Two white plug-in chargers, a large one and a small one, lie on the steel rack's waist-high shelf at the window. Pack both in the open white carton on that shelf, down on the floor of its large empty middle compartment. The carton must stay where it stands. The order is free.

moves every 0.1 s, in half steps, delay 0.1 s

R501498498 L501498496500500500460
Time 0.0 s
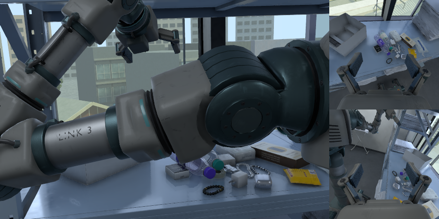C512 R615526436403507476475473593096e685581397 L493509431523549584597483483096e437542356

L506506502500502500460
L509520509501506503460
L517542525501512504460
L525564538501518504473
L535576547501522504500
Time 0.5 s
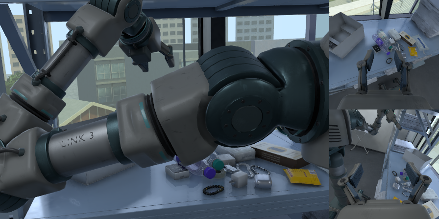C512 R615526436403507476475473593096e685581397 L495516435528550582596485477043e439547357

L539578553501524504500
L542576558502526507500e520540517
L543574561502526507500e520538528
R503498497 L547576556502526507500e523538531
L551580544500526506500e527540526
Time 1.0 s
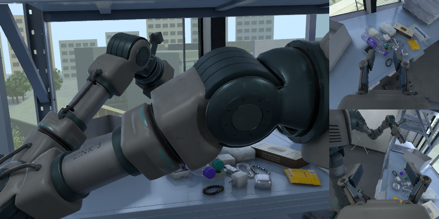C512 R615526436403507476475473593096e685581397 L506537451543552574589490455044e444559361

L556580529501526504500e522532516
L560578516503526505500e487478500
L560582503503524505500e458420494
L557584494501522504500e457406502
L556584489501520504500e474424521
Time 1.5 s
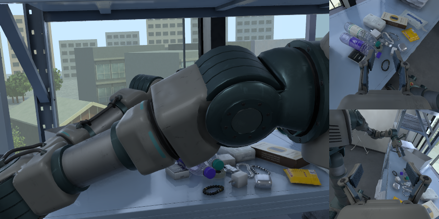C512 R616526436403507476475473593096e685581397 L521560458556554563577495436044e444557364

L555576493501520504500e489442540
L552570496501520504500e499454552
L548560501501520504500e505454561
L544552506499518504500e512450571
L539544511499516504500e516448573
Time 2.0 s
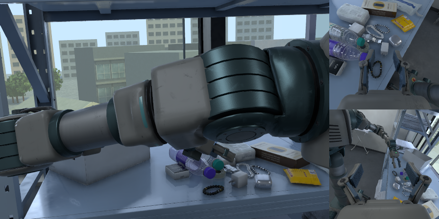C512 R615526436403507476475474593096e685581397 L535580458564556553564499423044e441542374

L530534512501514504500e519458563
L520522509501510504500e518468548
Le512482527
L503498499
hold
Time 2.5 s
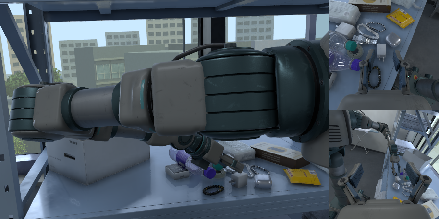C512 R616527436403507476475474593096e685581397 L541587461567557547557500418044e444532388

hold
hold
hold
L502496494
hold
hold
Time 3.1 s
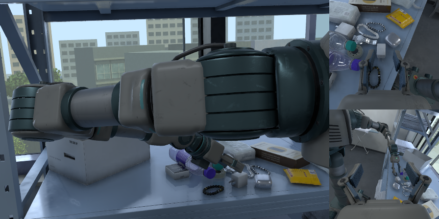C512 R616527436403507476475474593096e685581397 L541586461567558547557500418044e444532388

L501496498
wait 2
L503506503
L507518511e511498523
L515532520501498498500e520500536
L521542524e528510543
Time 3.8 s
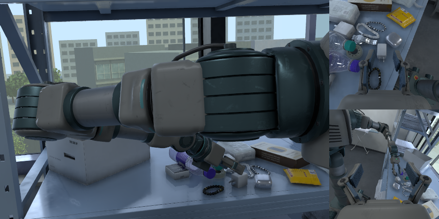C512 R616526436403507476475473593096e685581397 L542589463567557547558500418044e445532390

L522542522e528512541
L520532515e523514531
L518524508e520514523
L513518504
L508508503
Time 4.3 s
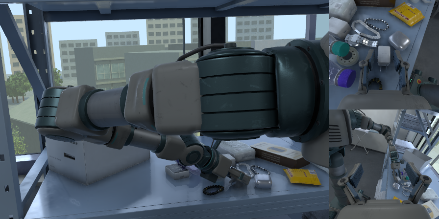C512 R616526436403507476475474593096e685581397 L547599468567557548558500419044e452535399

L502502501
R499496497
hold
L499496497500500500460
L499496497500500500460
L501498498500500500460
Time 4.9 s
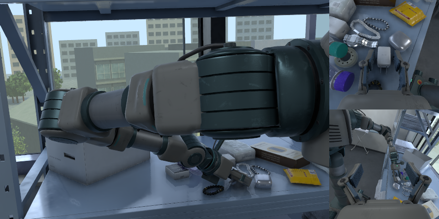C512 R616526436403507476475473593096e685581397 L548600469567557548558500419042e453536400

L501498498500500500472
hold
hold
hold
L499486496e503480509
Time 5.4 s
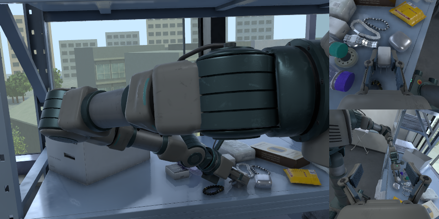C512 R616526436403507476475473593096e685581397 L548600469567557548558500419027e453536400

L496470494e499464508
L488446498500498500500e490450499
L477428499498494499500e485444489
L459426509497482501500
L440436522499470502500
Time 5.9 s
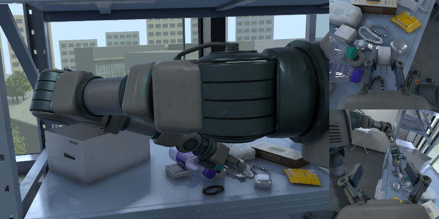C512 R616526436403507476475473593096e685581397 L544588469565557550561499421027e450527398

L429446529500462500500
L425450530498460499500
L424452532498460499500
L427454530499462502500
L429458529499462502500
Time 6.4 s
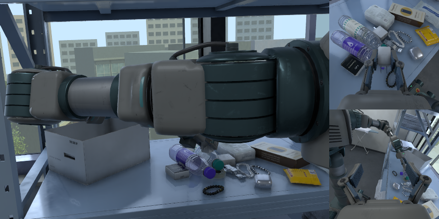C512 R615526436403507476475473593096e685581397 L525574477544558568585498447027e444525388

L429462529497460501500
L427464530499460502500
L424468532499460502500
L422472531497460501500
L420472532498460499500
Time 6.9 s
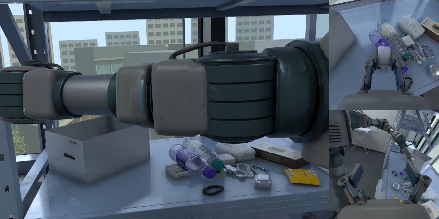C512 R615526436403507476475473593096e685581397 L505565485517560578598498480027e442523384

L417476533499462502500
L413478534499462502500
L411482533499460502500
L408486535499460502500
L410488535499460502500
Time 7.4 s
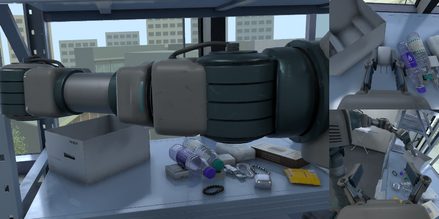C512 R615526436403507476475473593096e685581397 L482560494488561578599498516027e442522385

L411490533497460501500
L413492532497460501500
L413492532499460502500
L414492530499462502500
L416492531499462502500
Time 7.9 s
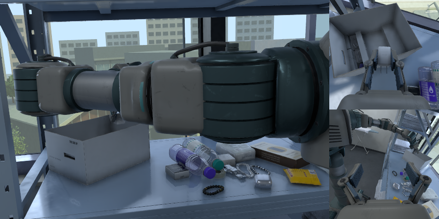C512 R615526436403507476475474593096e685581397 L457558503461562568586498551027e446521392

L421490528497464501500
L428492527497466501500
L443492519499474502500
L462494513501482503500e525494534
L482496504501490503500
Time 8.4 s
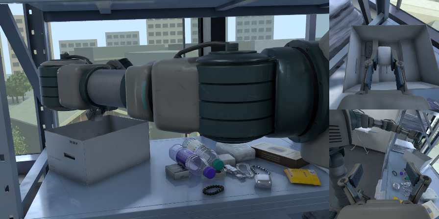C512 R615526436403507476475474593096e685581397 L438557510443564552568500574027e453521402

L496494501
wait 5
L503496497
hold
hold
hold
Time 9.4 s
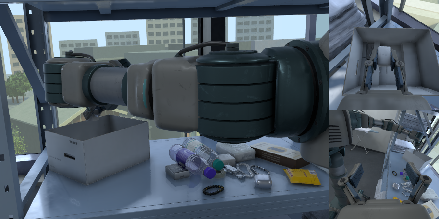C512 R615526436403507476475474593096e685581397 L437557511441563551566500575027e454520404

hold
B502500500
B504501500
B505501500
B506501500
B507501500
B508502500
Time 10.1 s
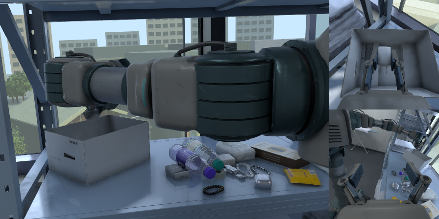C512 R615526438403507476475474593096e684581399 L436557513441563551566500575027e454520406

B509502500
B510502500
B510501500
B510501500
B510502500
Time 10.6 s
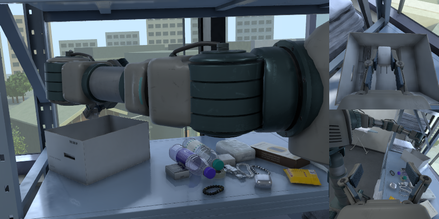C512 R613526443403507476475474593096e683581404 L435557518442563551566500575027e452520411

B510502500
B510502500
B509501500
B508501500
B507501500
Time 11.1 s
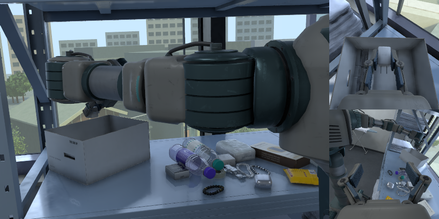C512 R612526448403507476475474593096e682581409 L433557523441563551566500575027e451520416

B506501500
B504501500
B503501500
hold
hold
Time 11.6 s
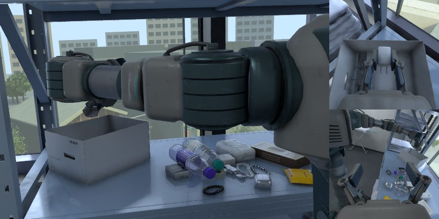C512 R611526450403507476475474593096e681581412 L433557526441563551566500575027e450520419

B500500500
B502500500
B503500500
B504501500
B504501500
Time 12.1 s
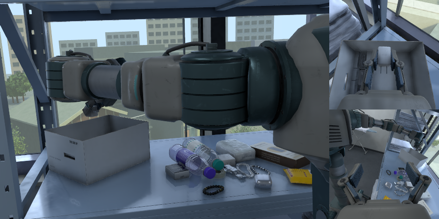C512 R611526451403507476475473593096e681581412 L432557526441563551566500575027e450520419

B505501500
B505501501
B505501501
B505501500
B504501500
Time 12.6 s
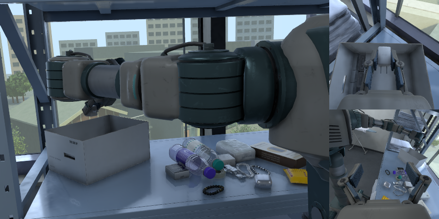C512 R610526454403507476475473593096e680581415 L431557529441563551565500576027e449520422

B504500500
B503500500
B503500500
hold
hold
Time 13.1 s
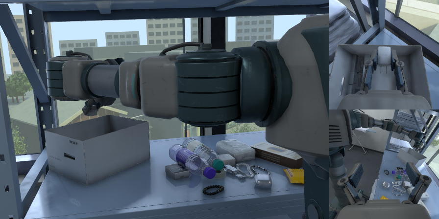C512 R610526456403507476475474593096e679581417 L431557531441563551566500576027e449520424

hold
hold
L499514497497500497500
L496536501494500494500
L493562502489498488500
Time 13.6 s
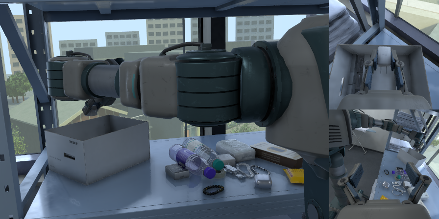C512 R610526456403507476475473593096e679581417 L431558531442564550565500576027e449521424

L491584503487498483500
L488596504485498482500
L489598503485498482500
L493590502489500488500
L496576501496500494500
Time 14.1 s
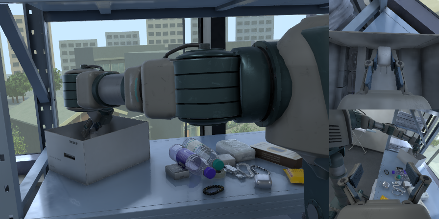C512 R610526456403507476475474593096e679581417 L428581532451578540564500577027e456529430

L498554499499500497500
L499536496
L501524496
L501516496500500500510
L503508497500500500509
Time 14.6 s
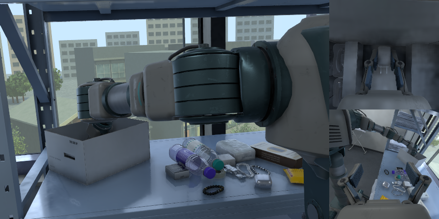C512 R610526456403507476475473593096e679581417 L426596533454580539564500577027e461536434

hold
hold
hold
hold
hold
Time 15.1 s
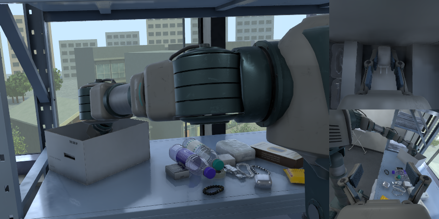C512 R610526455403507476475473593096e679581417 L427597533454579539564500577029e461537434

L501494496
hold
hold
hold
hold
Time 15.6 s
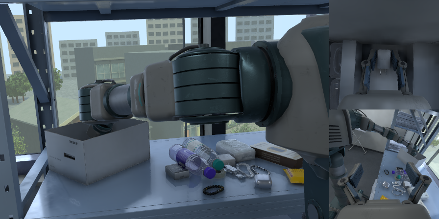C512 R610526456403507476475473593096e679581417 L427597533454580539564500577036e461537434

L503478497
L504458493
L507436492e486466497
L508422490498500499500
L511406491497500497500
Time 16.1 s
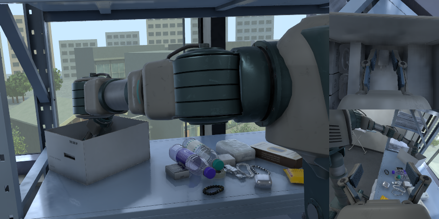C512 R610526456403507476475474593096e679581417 L428588533454580539564500577036e458533432

L512396489495500496518
L519390487496500494500
L527394484496500494500
L549408481495504496500
L572428475495508496500
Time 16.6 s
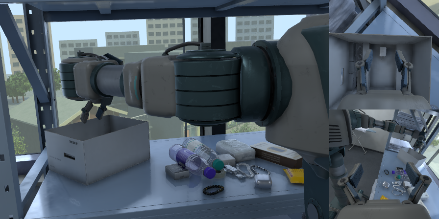C512 R610526456403507476475474593096e679581417 L433561529458583536565500576054e454521429

L592458470497512497500e490480486
L604484467499516497500e488488485
L606500466499516497500
L608506469497516497500
L608508469496516499500
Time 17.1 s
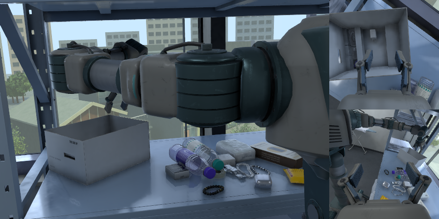C512 R610526456403507476475473593096e679581417 L458555522464584540574500567054e450516425

L610510467496516499500
L608512467497516497500
L608512467497516497500
L608512467499516497500e524498523
L608512469499514497500
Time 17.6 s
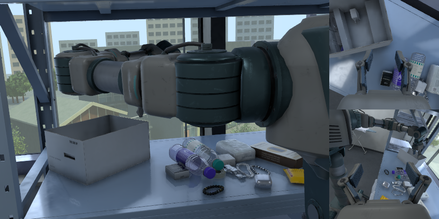C512 R610526456403507476475473593096e679581417 L486558514470585543583501556054e452518427

L608512469497514497500
L606516468497516497500
L606514468499516497500
L604514467499516497500
L604516467498516499500
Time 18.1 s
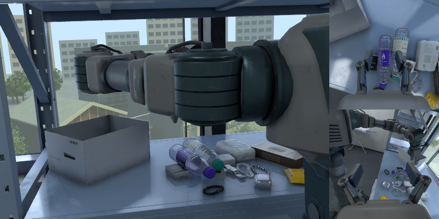C512 R610526456403507476475474593096e679581417 L515562506477586546590501544054e460518435

L601520469498514499500
L599530470497516497500e556512536
L593542474497516497500
L577554479499516497500
L559556488499516497500
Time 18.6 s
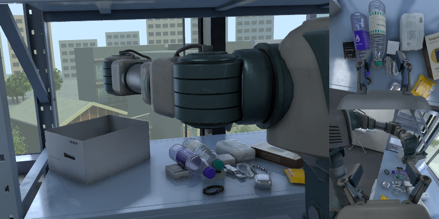C512 R610526456403507476475473593096e680582417 L541571499484587546595501530054e474522444

L534550492499512497500
L518536496501508498500
L506516496
L499504496
hold
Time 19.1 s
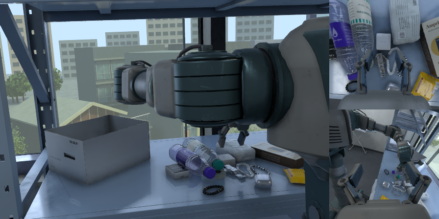C512 R610526456403507476475474593096e680582418 L549582498489587547597500523054e479528447

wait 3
L496496499
hold
L496498499
hold
hold
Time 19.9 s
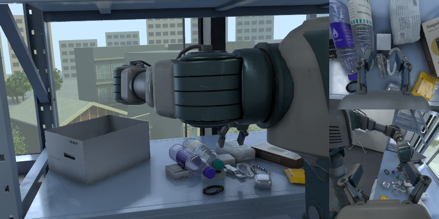C512 R610526456403507476475473593096e680582418 L548582499489587547597500523054e479528447

hold
L497514503
L495532509498498499500
L494544511
L496544511500498500500
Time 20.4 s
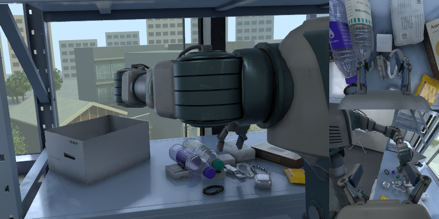C512 R610526456403507476475473593096e680582418 L548587500488588546597500524054e479530447

L494538511
L495530509
L496524507
L496522505
L497514503
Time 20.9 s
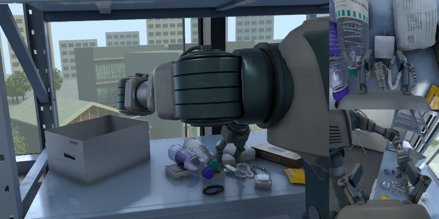C512 R610526456403507476475473593096e680582418 L547596504488588546597500524054e481536446

hold
hold
hold
L497496497501500498460
L497496497500500500460
L498496499500500500460
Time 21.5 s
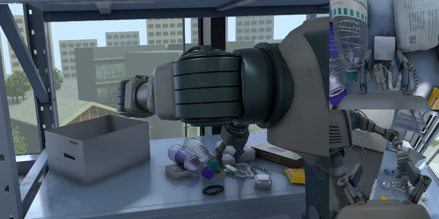C512 R610526456403507476475473593096e680582418 L547598504488588547597500524049e481537446

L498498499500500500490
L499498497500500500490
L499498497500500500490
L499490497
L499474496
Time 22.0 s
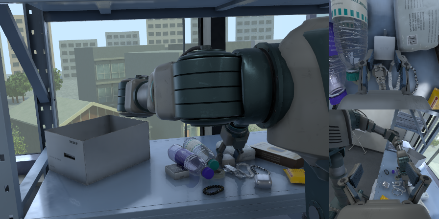C512 R610526456403507476475473593096e680582418 L547598504488588546597500524047e481537446

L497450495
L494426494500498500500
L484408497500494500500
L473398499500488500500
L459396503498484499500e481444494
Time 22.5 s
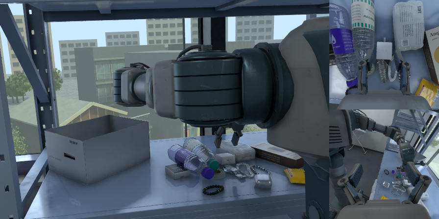C512 R610526456403507476475473593096e680582418 L545581503487588546596500527047e479530446

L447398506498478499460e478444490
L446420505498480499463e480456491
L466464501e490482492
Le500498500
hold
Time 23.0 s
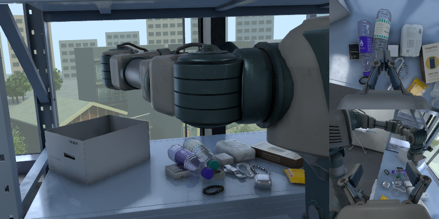C512 R610526456403507476475473593096e679581417 L535562504482589543592499540000e473518444

hold
hold
L505508491500500500540
L514520484500500500540
L525536475500500500540
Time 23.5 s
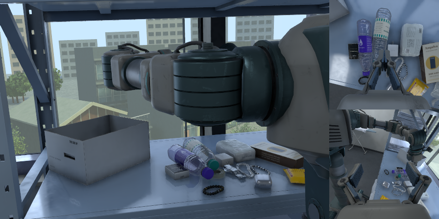C512 R610526456403507476475473593096e679581417 L536564503482589543592500540003e474518444

L535548470500500500540
L542562468500498500525
L545568467
L539562473
L531554483
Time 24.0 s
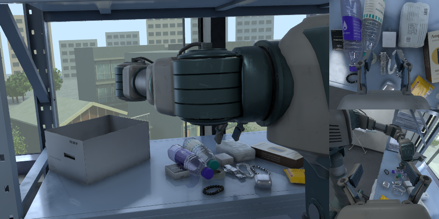C512 R610526456403507476475473593096e679581417 L546580496481588543591500541054e480526447

L522540492501498498500
R497498497 L514528496
L505510497
L499502497
hold
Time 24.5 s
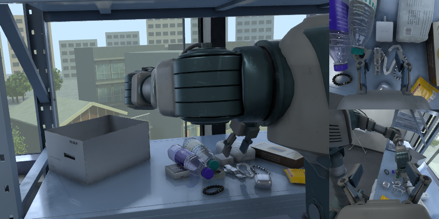C512 R610527456403507476475473593096e679581417 L551588495481588543591500542054e485532449

hold
L492508510
L487520521
L483528526
L483528526502500501500
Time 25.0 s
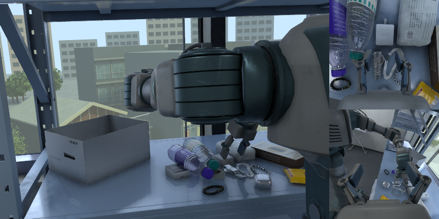C512 R610527456403507476475473593096e679581417 L549592499481589542591500542054e485534448

L486526523
L490520518
L490516516
L491514514
L494508506
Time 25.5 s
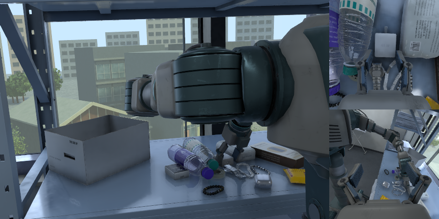C512 R610527456403507476475473593096e679581417 L546598505480588543591500542054e485537448

hold
hold
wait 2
L499498497500500500460
L499496497500500500460
L499496497500500500460
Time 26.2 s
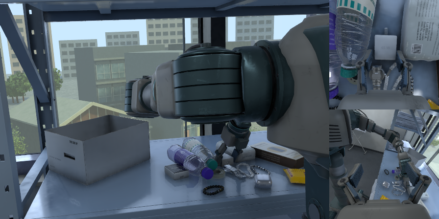C512 R610527456403507476475473593096e679581417 L546599506481588543591500542054e485537448

L498496499500500500460
L498496499500500500490
L499496497500500500490
L499494496500500500490
L499482496
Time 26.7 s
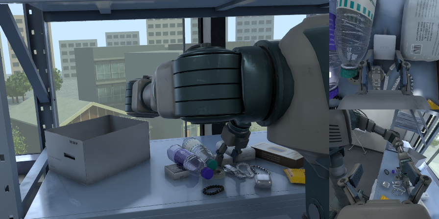C512 R610527456403507476475473593096e679581417 L546599506480588543591500542047e486537448

L498466493
L497444491
L491424490500498500500
L470414496500494500500e476454496
L447410501498490499500e463448490
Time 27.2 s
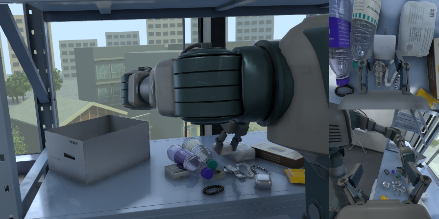C512 R610527456403507476475473593096e679581417 L545586504480588542591500542047e484532448

L431412504498486499500
L424418506498486499500
L415428509498484499500
L408440509498484499500
L402452509498484499500
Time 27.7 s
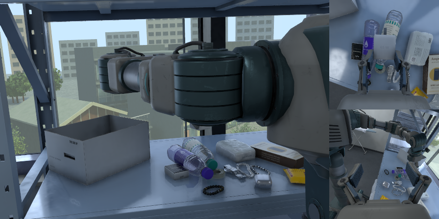C512 R610527456403507476475473593096e679581417 L525565506477589538585499553047e472520443

L398462510498486499500
L394472509498488499500
L392480508500488500500
L389486509499488502500e460492463
L391490510499488502500e468492470
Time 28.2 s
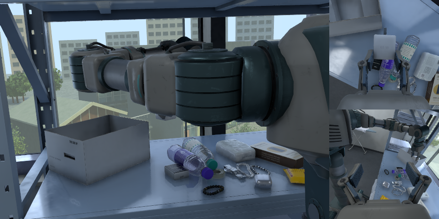C512 R610527456403507476475473593096e679581417 L498558509473590534577499563047e458517433

L391492510498488499500
L392494508498488499500
L392496508500488500500
L394494509500488500500
L403494507500488500500
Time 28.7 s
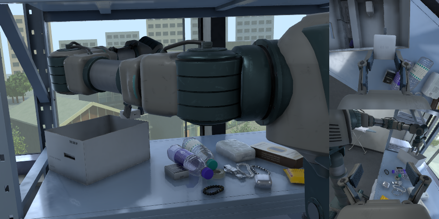C512 R610527456403507476475474593096e679581416 L469557512471591529570500571047e450517425

L413494507500488500500
L435494506499492502500
L459494503499496502500
L481496500
L496496499502498501500
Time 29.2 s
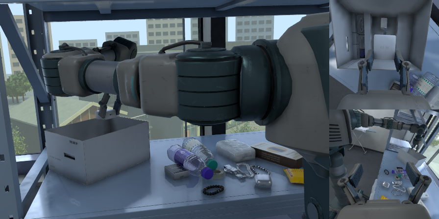C512 R610527456403507476475474593096e679581417 L450557513469592526565500576047e448517422

hold
hold
L503496497
hold
L501504498499500497500
L498520499496500494500
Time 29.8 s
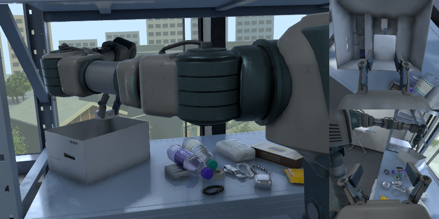C512 R610527456403507476475474593096e679581417 L450557513469592526564500577047e447517422

L496544501489500488500e512512515
L492570504485502482500e520520523
L490586505482502479500
L492594504480500477500
L493590502485500482500
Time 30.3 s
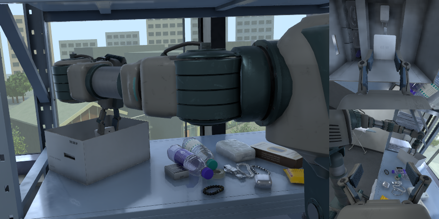C512 R610526456403507476475473593096e679581417 L448574515484598514565500576047e451522426

L496576501492500491500
L498558499
L499540497500500500500
L501526496
L501518496
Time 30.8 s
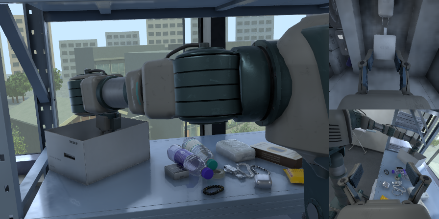C512 R610526456403507476475474593096e679581417 L447592516491599508565500576047e457531431

L501510498500500500510
L501502498500500500509
hold
hold
L501496496
hold
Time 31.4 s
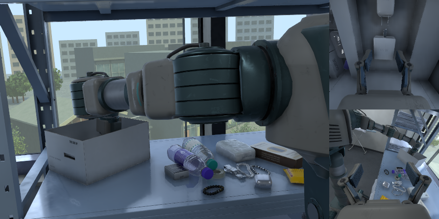C512 R610527456403507476475474593096e679581417 L447595516491599508565500576056e458532432

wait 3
L503496497
L504496495
L504496495
hold
hold
L504478495
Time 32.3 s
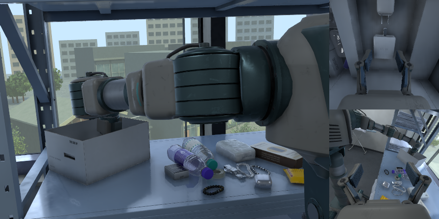C512 R610526456403507476475473593096e679581417 L447594516491599508565500576056e457532432

L506456494502500501500
L506432494505500504500
L509418492508500507540e480462485
L510402491516500516500e470452475
L512392489521500524500
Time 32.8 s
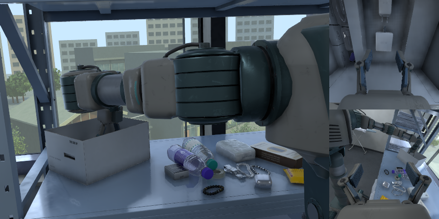C512 R610527456403507476475474593096e679581417 L449582515488599511565499576057e453527428

L518386485523500527500
L524392479523500527500
L530408474521500526500
L535426472520500523500
L532450475515500518500
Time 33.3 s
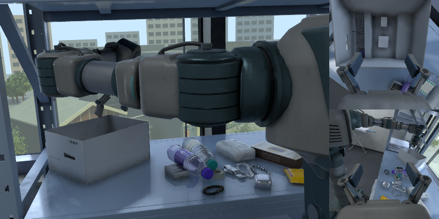C512 R610526456403507476475473593096e679581417 L454555510465589531565499576096e445516419

L523472480511500512500
L512488489
L504494495
hold
hold
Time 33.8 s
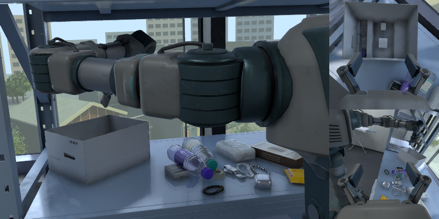C512 R610527456403507476475473593096e679581417 L459548506457582538565499576096e444514416

hold
hold
hold
hold
hold
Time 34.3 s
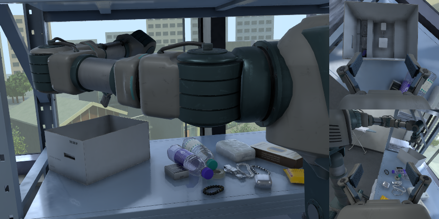C512 R610526456403507476475473593096e679581417 L459548506457582538565499576096e444514416

hold
hold
hold
hold
hold
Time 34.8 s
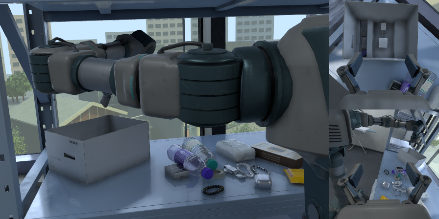C512 R610527456403507476475473593096e679581417 L459548506457582538565499576096e444514416

done
